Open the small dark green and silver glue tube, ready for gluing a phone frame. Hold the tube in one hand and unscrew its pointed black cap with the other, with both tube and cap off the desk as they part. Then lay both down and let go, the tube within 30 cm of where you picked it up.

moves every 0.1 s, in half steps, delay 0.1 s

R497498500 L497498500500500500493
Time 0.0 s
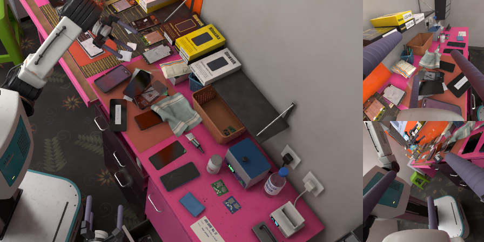C558 R473856380498513599600502502116e389817278 L488852547587515453453495412116e449771513

L506504495509502494500
L518512486525506486490
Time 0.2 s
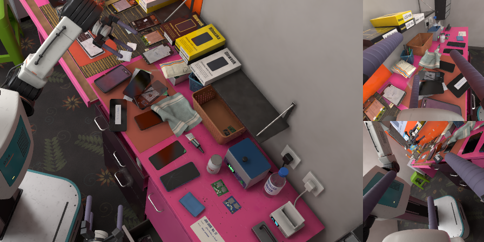C558 R473856380498513599600502502116e389817278 L488853547587515453452498412109e449771513

L531518478539508477500
L542524474555510469493
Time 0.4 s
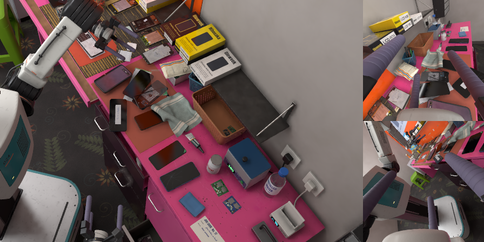C558 R473856380498513599600502502116e389817278 L492855545587514452450516415102e450771513

L547528473564510463500
L549528471570508459494
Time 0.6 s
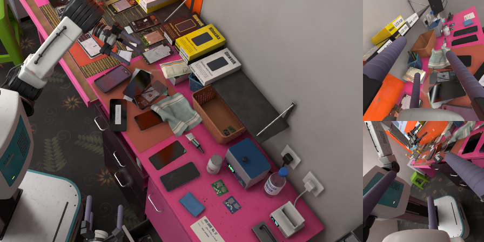C558 R473856380498513599600502502116e389817278 L498858541587514452451543424095e450772513

L550528472571506458500
L551528471574504457493
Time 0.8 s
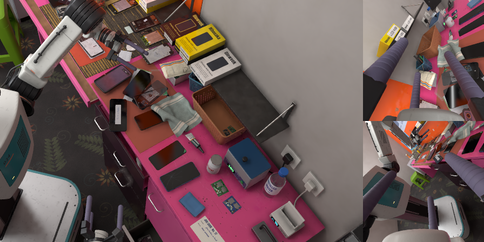C558 R473856380498513599600502502116e389817278 L504861538588513453459569441089e451772513

L550528472571500458500
L549526474564496460500
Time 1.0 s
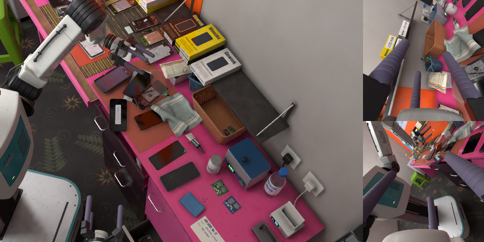C558 R473856380498513599600502502116e389817278 L510865535589510456472589464082e452773514

L551524475557492463493e508512513
L553522472552486464500e502514524
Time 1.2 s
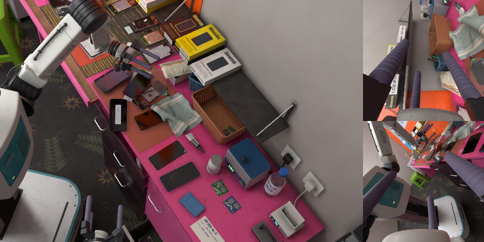C558 R473856380498513599600502502116e389817278 L516868532592507460486598485075e452775516

L555520469547480467493e507520525
L559520467533474475500e524524505
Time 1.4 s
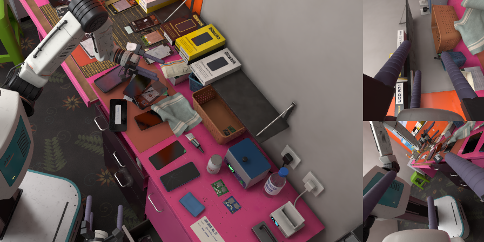C558 R473856380498513599600502502116e389817278 L523870529595501468500600502068e452777519

L559520464517468483500
L556520462507466490495e525522496
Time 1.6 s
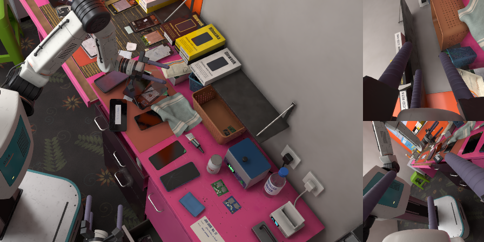C558 R473856380498513599600502502116e389817278 L530873525598496479507599510068e456780518

L546516464495466504500e498504509
L535514469482468514500e482490514
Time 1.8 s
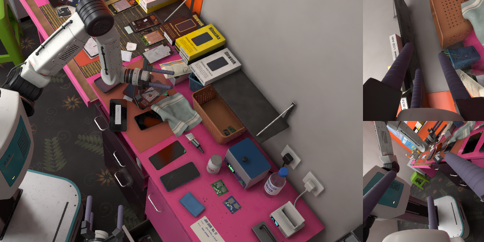C558 R473856380498513599600502502116e389817278 L536875521600496492505599511063e456781520

L531512468476472519500e476488519
L531510465472476524500e472482514
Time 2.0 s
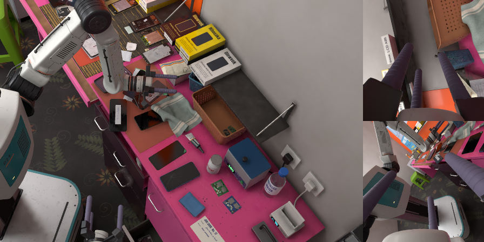C558 R473856380498513599600502502116e389817278 L539876517600502503498600502063e454780522

L527510463472482531500e470468490
L523510462471486536500e475454457
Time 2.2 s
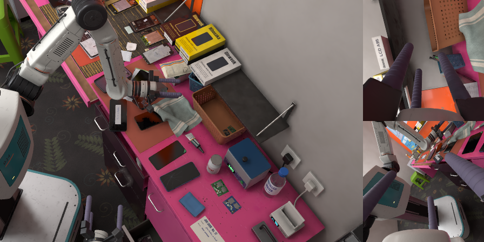C558 R473856380498513599600502502116e389817278 L543878513599514509487599490063e451776521

L520510463471488536500e477452443
L516508465476492537500
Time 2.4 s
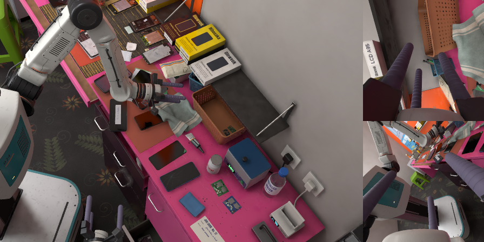C558 R473856380498513599600502502116e389817278 L546879509595528511475594479063e448771515

L512506467479498535500
L509506467478502533500
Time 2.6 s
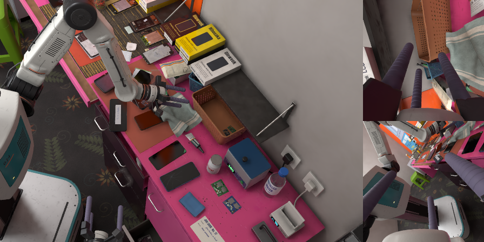C558 R473856380498513599600502502116e389817278 L547880504591540510464589471063e444768515

L512508467479502535500
L512510464482506534500
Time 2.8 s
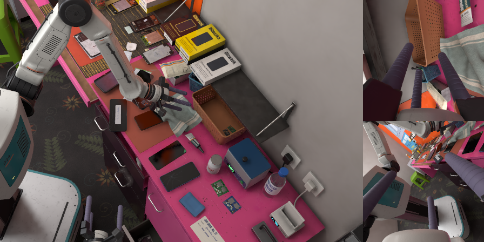C558 R473856380498513599600502502116e389817278 L549881501585552505453581464063e442766514

L510510460482512534500
L508510459482514534500
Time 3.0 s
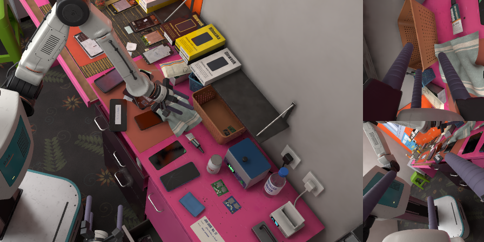C558 R473856380498513599600502502116e389817278 L550882496578563498442571461063e441766514

L507510460482514534500
L508518459481518536500
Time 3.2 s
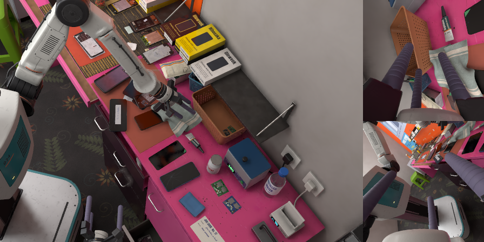C558 R473856380498513599600502502116e389817278 L552883492569572490431560459063e442766513

L506526458481522536500
L506530462482522534500
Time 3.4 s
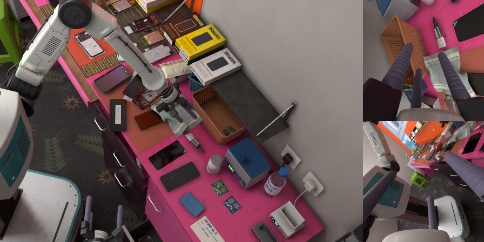C558 R473856380498513599600502502116e389817278 L553886487558579479421547461063e445768513

L503530472487516525500
L501530486492510514500
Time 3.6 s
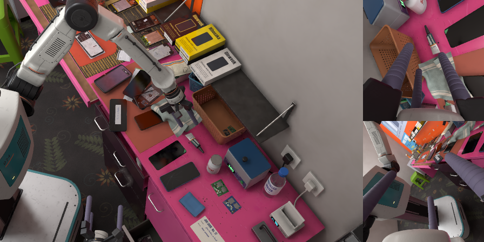C558 R473856380498513599600502502116e389817278 L554890483548583472414537464063e450772514

L499518494
L498504499
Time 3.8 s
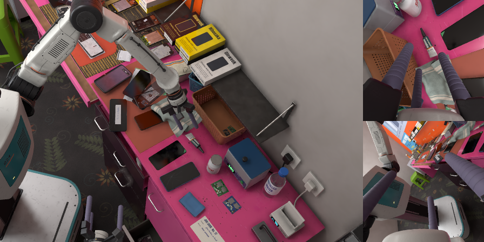C558 R473856380498513599600502502116e389817278 L554893483545584470413534466063e452774515

hold
hold
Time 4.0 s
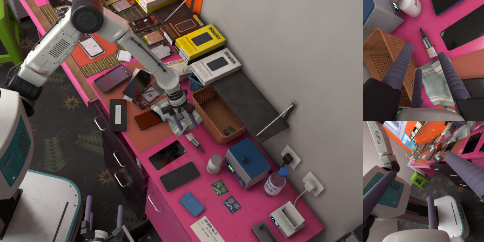C558 R473856380498513599600502502116e389817278 L554892482545584469413534466063e452774515

hold
hold
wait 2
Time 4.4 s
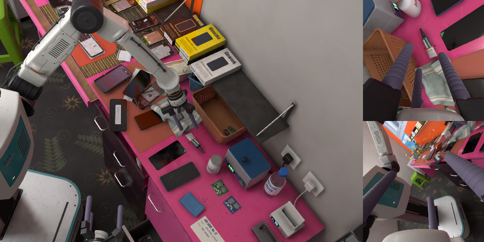C558 R473856380498513599600502502116e389817278 L554893482545584469413534466063e452774515

L496496502
hold
L499498502
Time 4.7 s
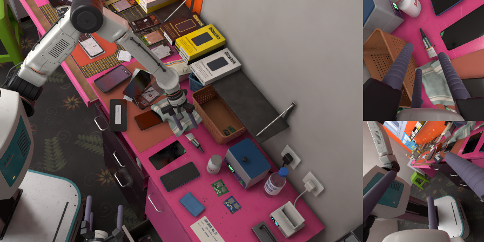C558 R473856380498513599600502502116e389817278 L553892482545584470413534466063e451774515

hold
L504508498497502500484
L512524491494504501500
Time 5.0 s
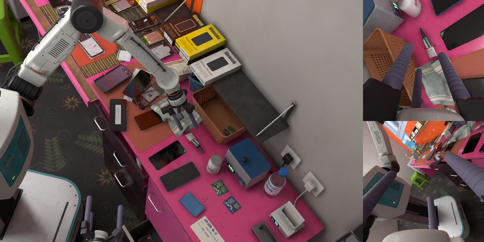C558 R473856380498513599600502502116e389817278 L554893482545584469413534466063e452775516

L522544484490508500500
L532558474487512501500
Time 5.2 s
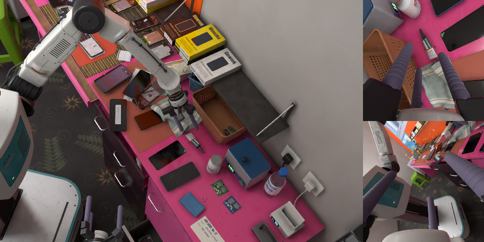C558 R473856380498513599600502502116e389817278 L556896481544583466412533467054e456780519

L531564475487514501500
L523560479488510499500
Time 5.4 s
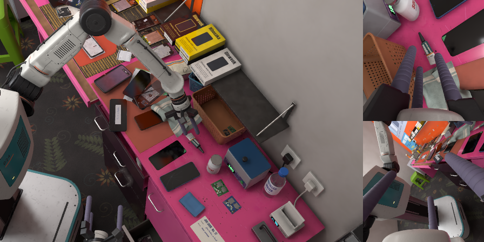C558 R473856380498513599600502501116e389817278 L560904478541582460410531470047e462789522

L513550485
R496498499 L507536490
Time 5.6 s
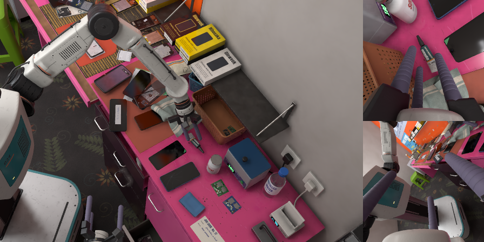C558 R473856380498513599600502502116e389817278 L562910476540580456409529471047e465795524

L503522492
L501512496
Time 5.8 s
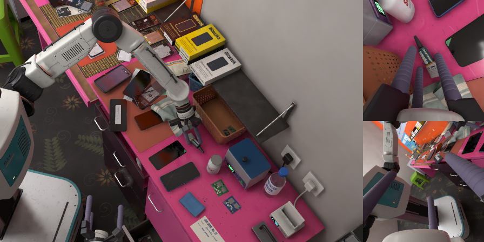C558 R473856380498513599600502502116e388817278 L563914475540580456409530471047e467798524

L500506497
hold
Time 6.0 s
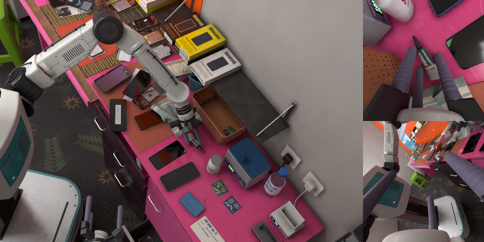C558 R473856380498513599600502502116e389817278 L563915475541580456409530471047e467798524

hold
R516504519499500502485 L498504499500502500490
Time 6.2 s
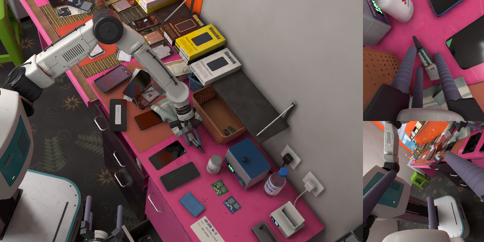C558 R473856380498513599600502502116e389817278 L563915475541580456409530471047e467798524

R535508541496502505471 L498504499500502500490
R553512559494504511500 L500504500500500500482
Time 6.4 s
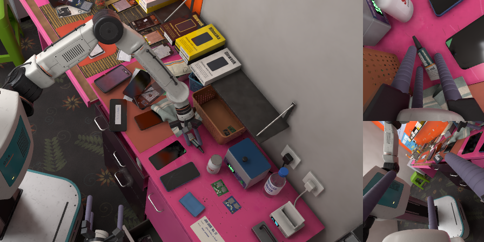C558 R475857383498514599600503502116e395815280 L563915475540580455409530472038e467798524

R567514571493506512460
R576516579493506517477
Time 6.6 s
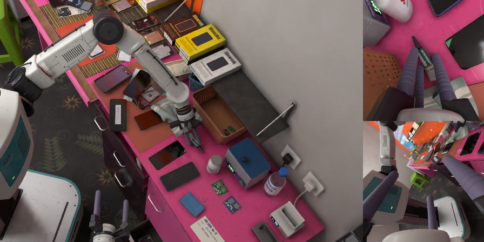C558 R482858390499516599600507500080e405811285 L563915475540580456409530472034e467798524

R581516579491508518482 L498496499
R582514581491510518500 L498478499
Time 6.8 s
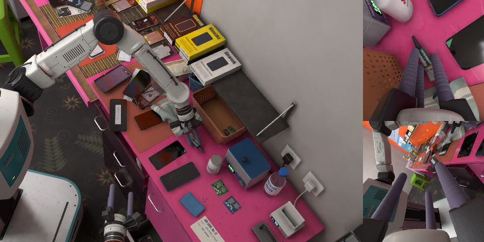C558 R491860399499519598599514498066e416808292 L563915475540580455409530472032e467798524

R579514581490512520485 L496456499498502499492
R579514581489512519500 L487434498495512496500e476482522
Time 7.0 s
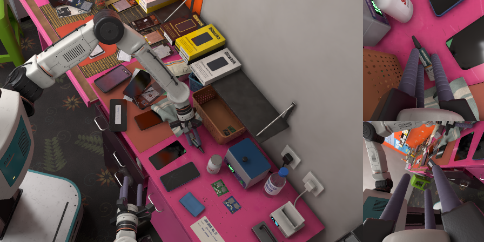C558 R500862408500522597597522495051e426806300 L563913474540580455409530472032e465795524

R579516581489512519494 L477424498492524494500e468490543
R580516584490512520500 L459426495487536491500e460508565
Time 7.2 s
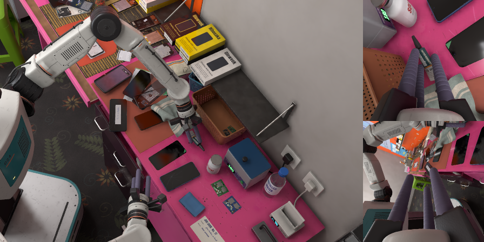C558 R509864417502527596595529490037e435804310 L562905474539578451408531477032e461793529

R578518583491514518500 L442436492484544488500e455526581
R573520586493512517500 L430444493481546486500
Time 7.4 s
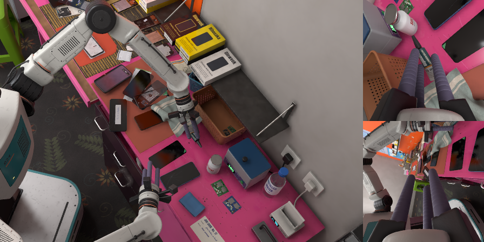C558 R518867426503531595592536485036e443804320 L556898474534574442407535489032e455795538

R568520587491512516500 L426448493479546482500
R554524585493512512500 L429454492479542482500
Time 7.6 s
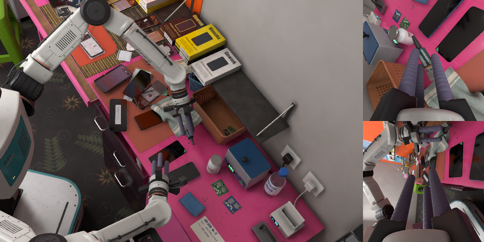C558 R526869436504534594589541481036e449805331 L549892473528567432408540502032e449800548

R537524577496510509500 L435456494482536484500
R522520558498506506500 L449464495488526489500
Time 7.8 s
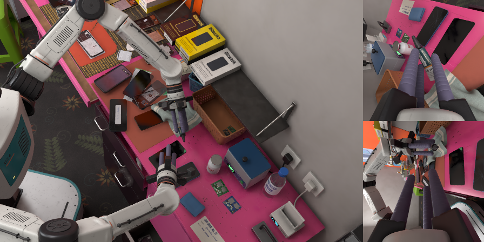C558 R532872446506537593586545477036e454807340 L542887472522560423413547512032e444805554

R509512539499504502500 L465474494492514494500
R503506517 L481484496495506496500
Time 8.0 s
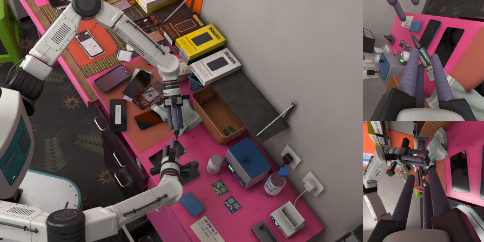C558 R533874452506537593585546476036e455809344 L537884472518556419416551517032e441806557

hold
L496498499500502500500
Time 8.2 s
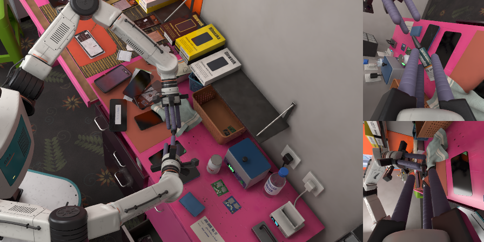C558 R534875454507538592585546475036e455809344 L536883472517555418416552518032e441807557

L498498499
hold
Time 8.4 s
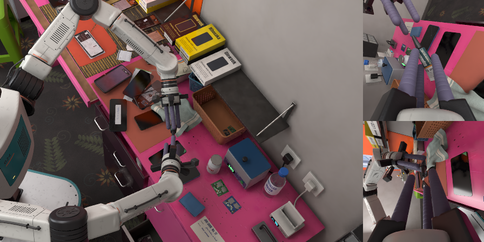C558 R534875454507538592585546475036e455809344 L536883472516555418416552518032e441807557

hold
hold
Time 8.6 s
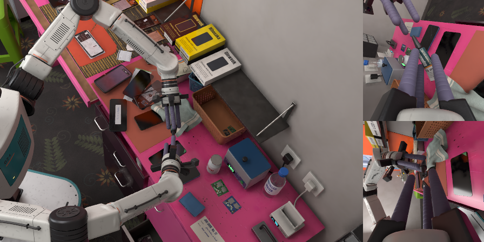C558 R534875454507538592585546475036e455809344 L536883472516555418416552518032e441807557

R495496496 L497496498
L495496496
R495496496
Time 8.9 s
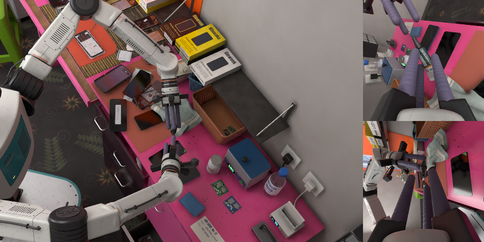C558 R534875453507538592585546475036e455809344 L536883472516555418416552518032e441807557

hold
hold
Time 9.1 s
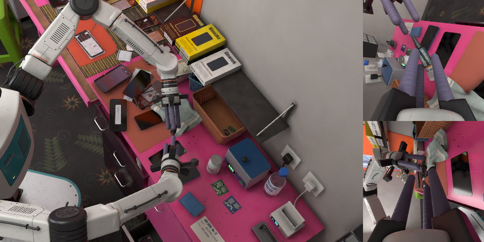C558 R533875453507538592585546475036e455808344 L535883472517555418416552518032e441807557

hold
R498506516
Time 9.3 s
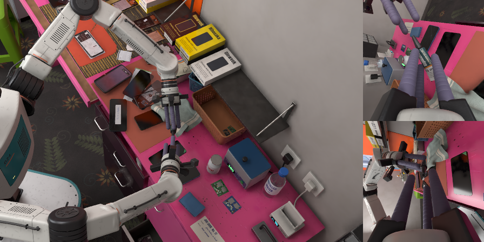C558 R533875453507538592585546475036e455808344 L535883472516555418416552518032e441807557

R501512533502500501492
R502516541
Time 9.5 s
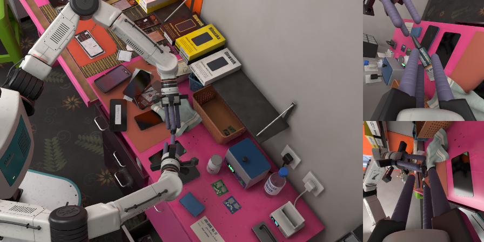C558 R534876457507537593585547475036e456810346 L535883472517555418416552518032e441807557

R504516542501500498490
R501512536 L497496498
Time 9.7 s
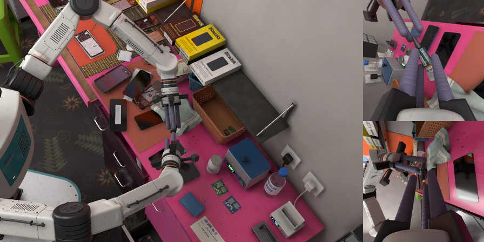C558 R534879462507537593585547475026e458813350 L535883472517555418416552518032e441807557

R498506523
R497502510
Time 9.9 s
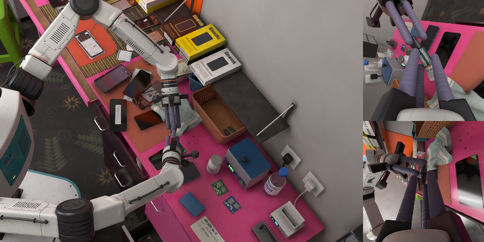C558 R534880465507537593585546475026e459814352 L535883472516555418416552518032e441807557

R498500503
hold
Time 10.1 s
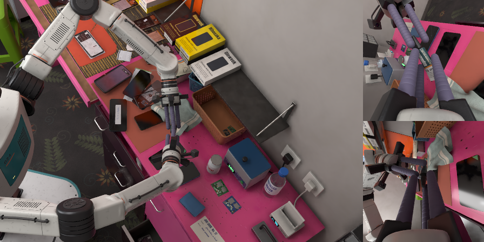C558 R534880466507537593585546475026e459814352 L535883471517555418416552518032e441807557

hold
R498498499500500500474
hold
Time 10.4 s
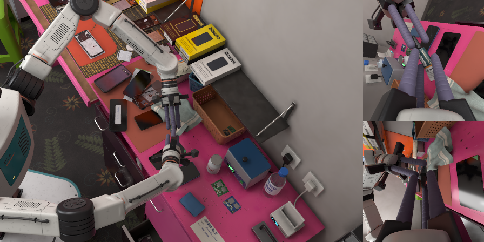C558 R535880466507537593585546475026e459814353 L535883471517555418416552518032e441807557

hold
hold
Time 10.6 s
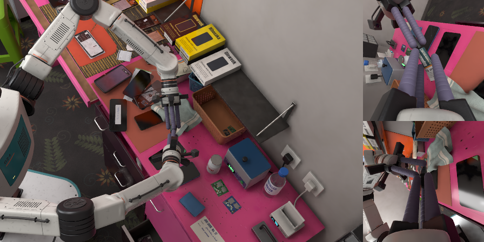C558 R535880466507537593585547475010e459814353 L535883472517555418416552518032e441807557

R497496498500500497500
R497496498498492479500
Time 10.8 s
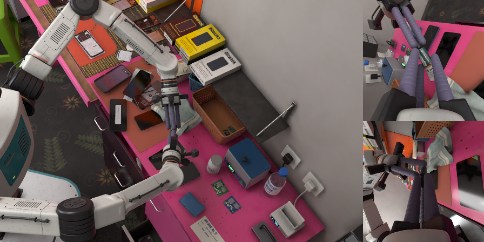C558 R535880466507537593585546475010e459814352 L535883471517555418417552518032e441807557

R497496498496482455500
R497498498495474436500
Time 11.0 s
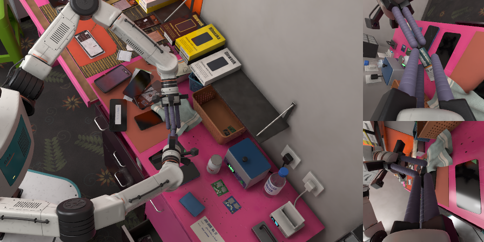C558 R535880466507537593593531481010e459815352 L535882471517555418417552518032e441807557

R497498498494468424500
R498498499493468418500
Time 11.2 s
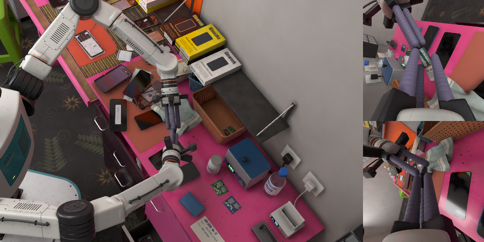C558 R535880466507537592600502492010e459817350 L535883471516555418417552518032e441807557

R497498498494468416500
R497496498494466416500
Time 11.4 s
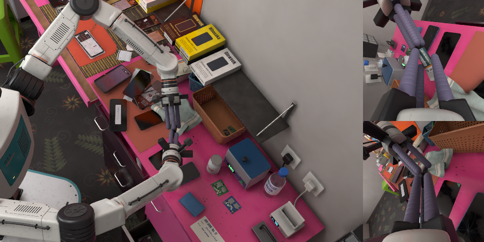C558 R535880466507537592595470505010e459819348 L535883472516555418417552518032e441807557

R497498498494464414500
R498496499492464412500
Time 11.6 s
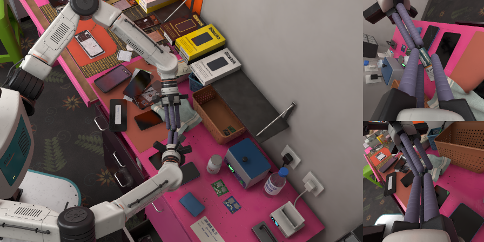C558 R535880466507537593578441518010e460822346 L535882471516555418417552518032e441807557

R497498498494466414500e503538485
R496496499495466412500
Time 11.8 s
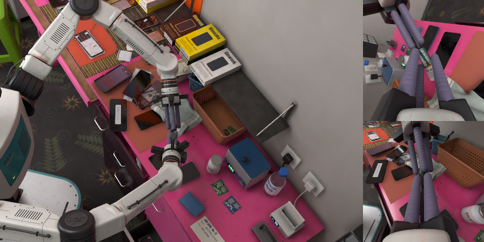C558 R535880466507538592551419529010e460825344 L535883472516555418417552518032e441807557

R497498498495464409500
R498496499493462408500
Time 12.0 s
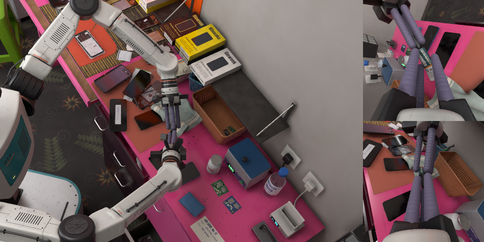C558 R535880465507537593516408536010e460829342 L535882472516555418417552518032e441807557

R498498499492462410500
R496498499493464408500 L498498499500498500508
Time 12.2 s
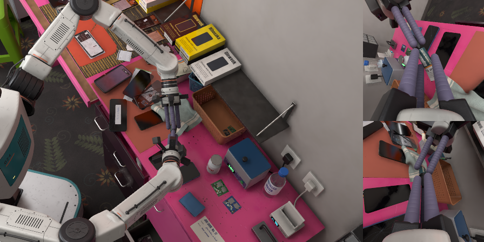C558 R535880465507538592478410538010e460832342 L535882472517555418417552518032e441807557

R496498499493464408500
R496496499493464408500
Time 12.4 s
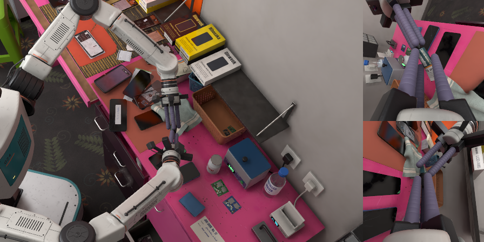C558 R535880465507538592443426535010e460835340 L535883472517555418416552518032e441807557

R497496498495462409500 L498496499
R497498498494462411500e500548500 Le505500496
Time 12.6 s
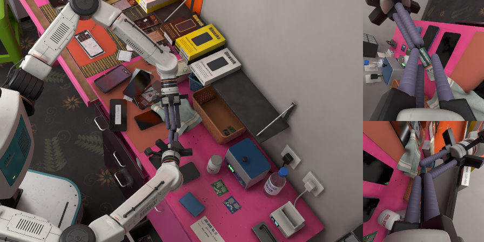C558 R535880465507537593416451526010e460839339 L535882472517555418416552518033e441807557

R498498499493464408500
R496496499493464408500
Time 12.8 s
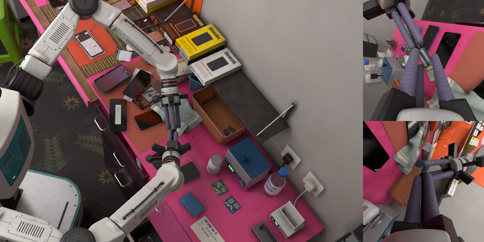C558 R535880465507537593402485514010e459844339 L535883472517555418416552518033e441807557

R496496499493464408500
R496496499492464410500
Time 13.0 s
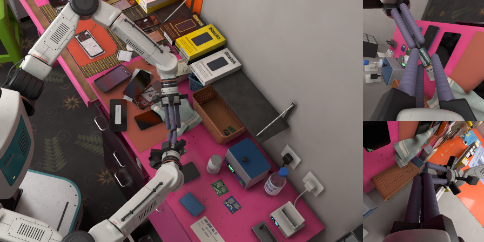C558 R535880465507537593402520499010e459848338 L535883472517555418416552518033e441807557

R497498498494464411500
R498498499494464414500e496546509
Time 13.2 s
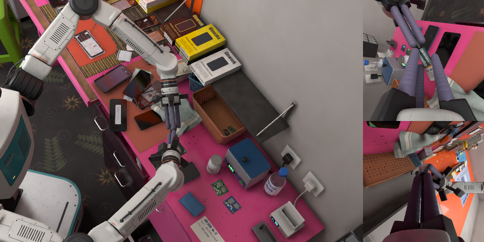C558 R534880465507537592416552485010e459852338 L535882472517555418416552518033e441807557

R498498499494464414500
R496496499493466415500
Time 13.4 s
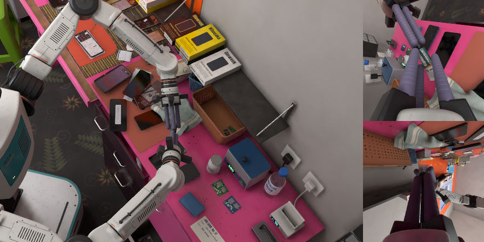C558 R535880465506537593441576474010e458856339 L536883472517555418416552518033e441807557

R496496499494470424500
R497496498497476440500e496528509
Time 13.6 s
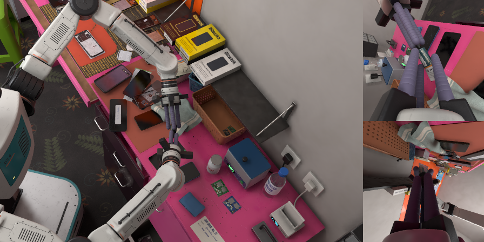C558 R534880465507538592469589466010e458859339 L535883472517555418416552518033e441807557

R496496492498488469500
R497494488
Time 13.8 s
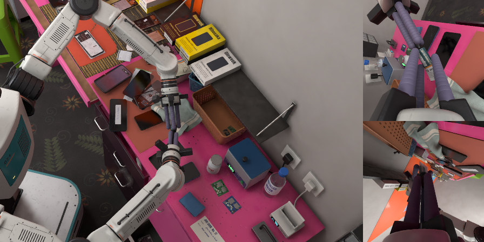C558 R534880465507537593484592464010e457861339 L535883472517555418416552518033e441807557

hold
hold
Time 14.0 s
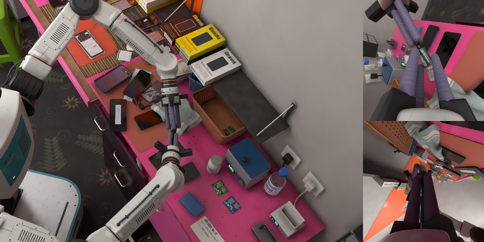C558 R534879464507537592484592464010e457861338 L536882472517555418416552517033e441807557

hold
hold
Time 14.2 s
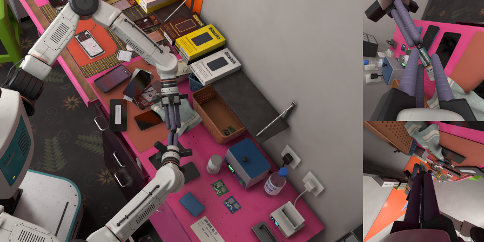C558 R534879464507537592484592464010e457861338 L536883472517555418416552517033e441807557

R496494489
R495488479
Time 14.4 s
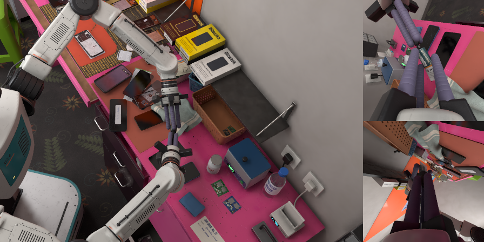C558 R534879463507537592484592464010e457860338 L536883472517555418416552517033e441807557

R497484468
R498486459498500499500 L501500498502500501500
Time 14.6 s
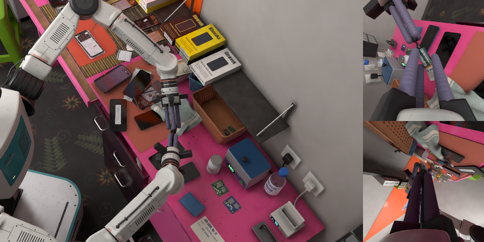C558 R534878460507538592484592464011e456860335 L536883472517555418416552518033e441807557

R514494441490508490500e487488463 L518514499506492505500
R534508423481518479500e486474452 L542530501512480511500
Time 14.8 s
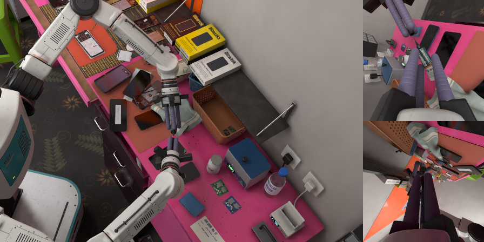C558 R536877454511540591486591461011e455858331 L538884472518557420415550517033e443805555

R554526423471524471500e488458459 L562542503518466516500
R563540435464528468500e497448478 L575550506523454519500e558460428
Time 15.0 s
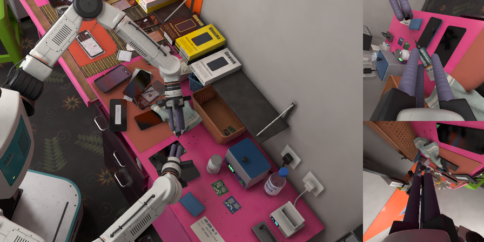C558 R542880445524547585492588453011e453854325 L544889472523563426410543509033e448802550

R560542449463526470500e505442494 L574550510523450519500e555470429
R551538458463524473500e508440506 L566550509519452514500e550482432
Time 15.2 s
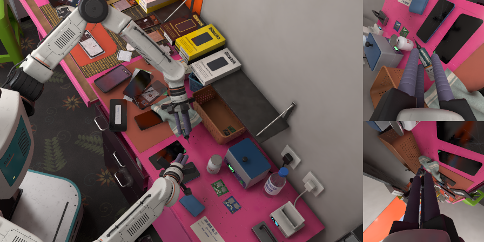C558 R549885439537555575496581442011e453848324 L553895473530571437407535495033e454798542

R548536461465524474500 L554548508517456510500e547486433
R546538462465522477500 L535548506514466508500e543494442
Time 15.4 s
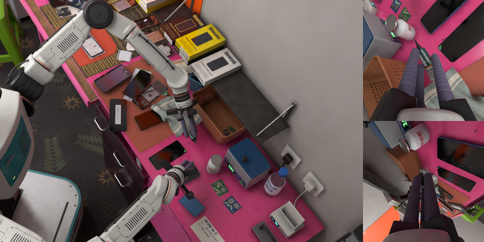C558 R554889435549560563499573432010e454841325 L560901474536577447407531482033e459797535

R544538463464520478500e516438542 L519548504509476504500e534502453
R547546463461522479500e521432560 L510548503506484502500
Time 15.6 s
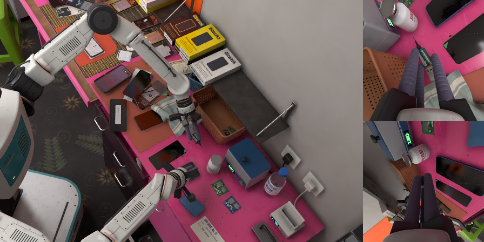C558 R560894431558563551499564423010e455834329 L562907474539579453408530475033e462796530

R552558459457524478500e525450578 L503542502
R547562463460522480500e524494572 L499532502
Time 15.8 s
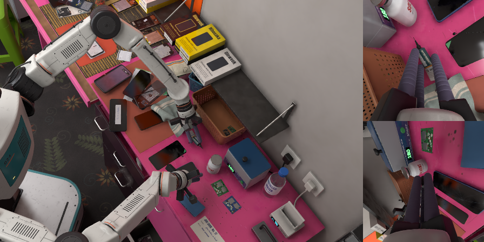C558 R566901427567565536497551414010e458828336 L563912474540580455409530472033e465798528

R531560475472516487500e519530551 L497522500500498500500
R512554487485508494500 L497508498
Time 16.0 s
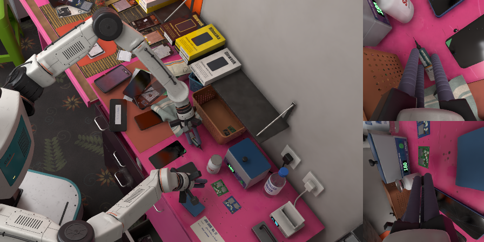C558 R570908424572565524494541409010e460831341 L563915475540580455409530471033e465800529

R502542494
R496530499498502499500 L497496498501500498512
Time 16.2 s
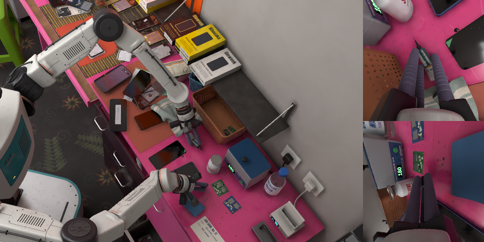C558 R570913423573565522493539408010e460834343 L563915475540580456409530471033e466800529

R497516500
R497508500 L498496499
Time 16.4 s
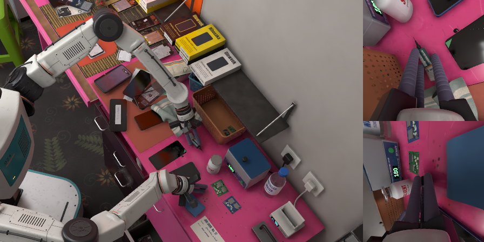C558 R570915423573564521493538408010e461835344 L563915475541580456409530471033e466800528

hold
R496498499501500498510
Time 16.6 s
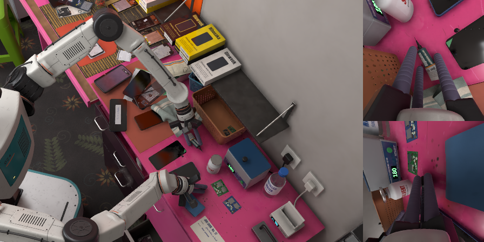C558 R570916423573565521493538408010e461835344 L563915475541580456409530471045e466800528

R497496498500500500508 L496496499
R498498499500500500500
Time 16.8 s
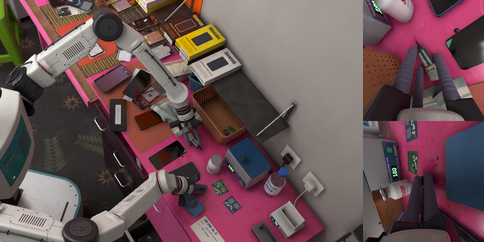C558 R570916423574564521493538408011e461835344 L563915475541580456409530471045e465800528

hold
hold
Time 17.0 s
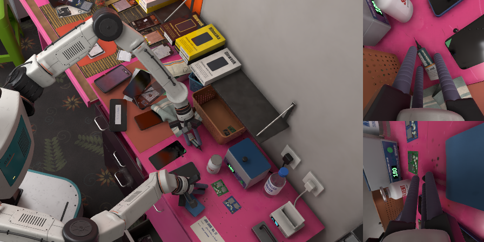C558 R570915423574564521493539408018e461835344 L563915475541580456409530471045e465800528

hold
hold
R497498498
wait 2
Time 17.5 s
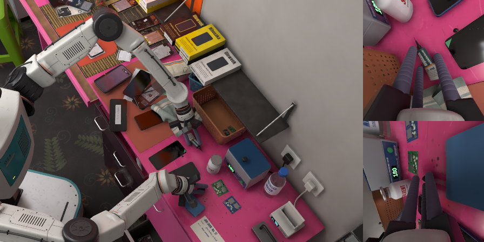C558 R570915423574564521493539408017e461835344 L563915475541580456409530471045e465800528

R491478498 L496476502
R482458494500500503500e497476490 L491454506
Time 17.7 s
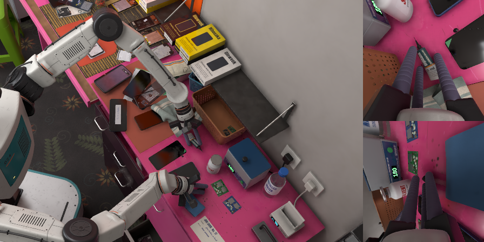C558 R570914423574564521493539408018e461834343 L563913475541580456409530471045e465799529

R464442488497500510500e490452483 L477438515503500502500
R446442482493500520540e486434485 L463432523507500508525
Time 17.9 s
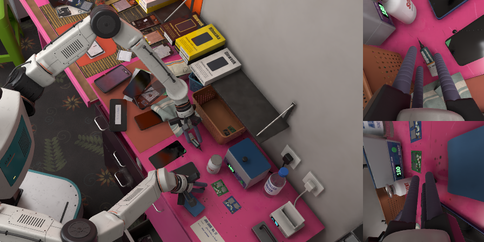C558 R566908422571567521492538408018e459829341 L561907477540581456409530471045e461793529

R436448483493500522540e485438484 L455436527508502509500
R434460481495500524540e483452480 L451448529508502509500
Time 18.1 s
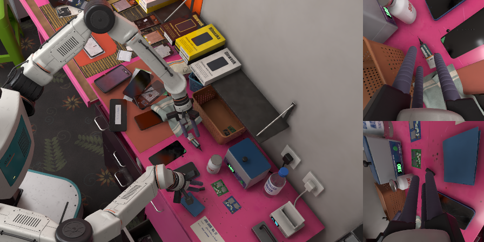C558 R559902420566573519489534407021e457821338 L556900480538583459408528473045e456786527

R449470485496500519539e486468485 L461462523507500508500
R466478489496500512500 L474474515506500505500
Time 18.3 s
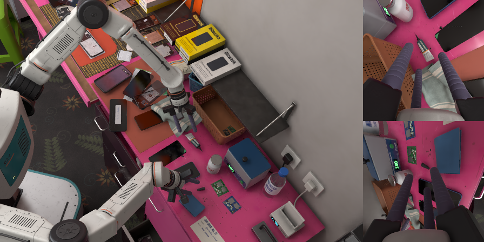C558 R554899418561578518486532406060e455817336 L551895482536585461407527473070e452781527

R481488496 L487486508
hold
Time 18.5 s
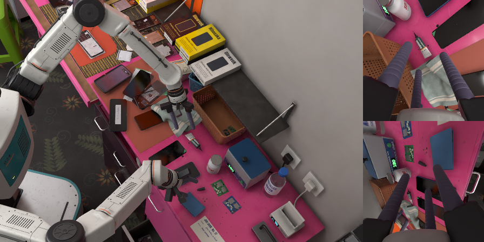C558 R551897418559579517486531406060e455815335 L550894483535586462407526474070e451779526

hold
hold
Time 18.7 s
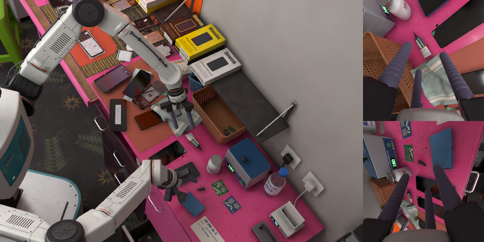C558 R552898418559579517485531406060e455815335 L550894484535586462407526474070e451779526

hold
hold
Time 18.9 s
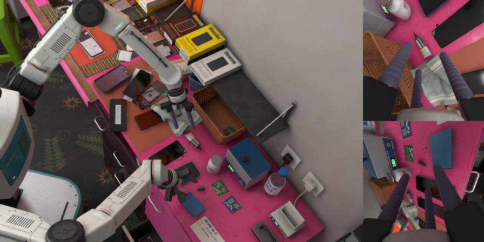C558 R552898418558579517485531406060e455815335 L550894484534586462407526474070e451779526

hold
hold
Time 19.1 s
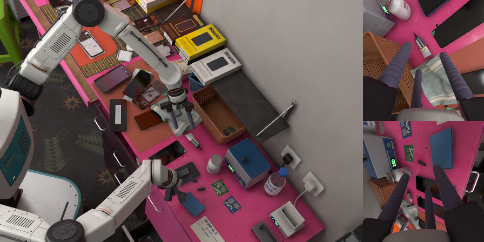C558 R551897418558579517485531406060e455815335 L550894484534586462407526474070e451779526

hold
hold
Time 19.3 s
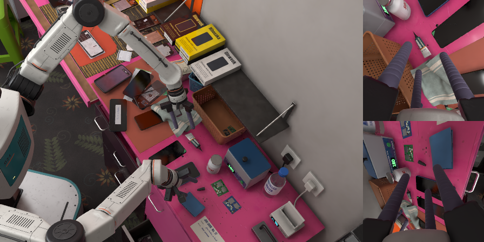C558 R552897418558579517485531406060e455815335 L550894484534586462407526474070e451779526

hold
hold
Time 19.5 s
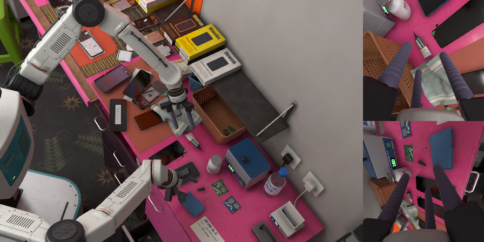C558 R552897418558579517485531406060e455815335 L550894484534586462407526474070e451779526

done
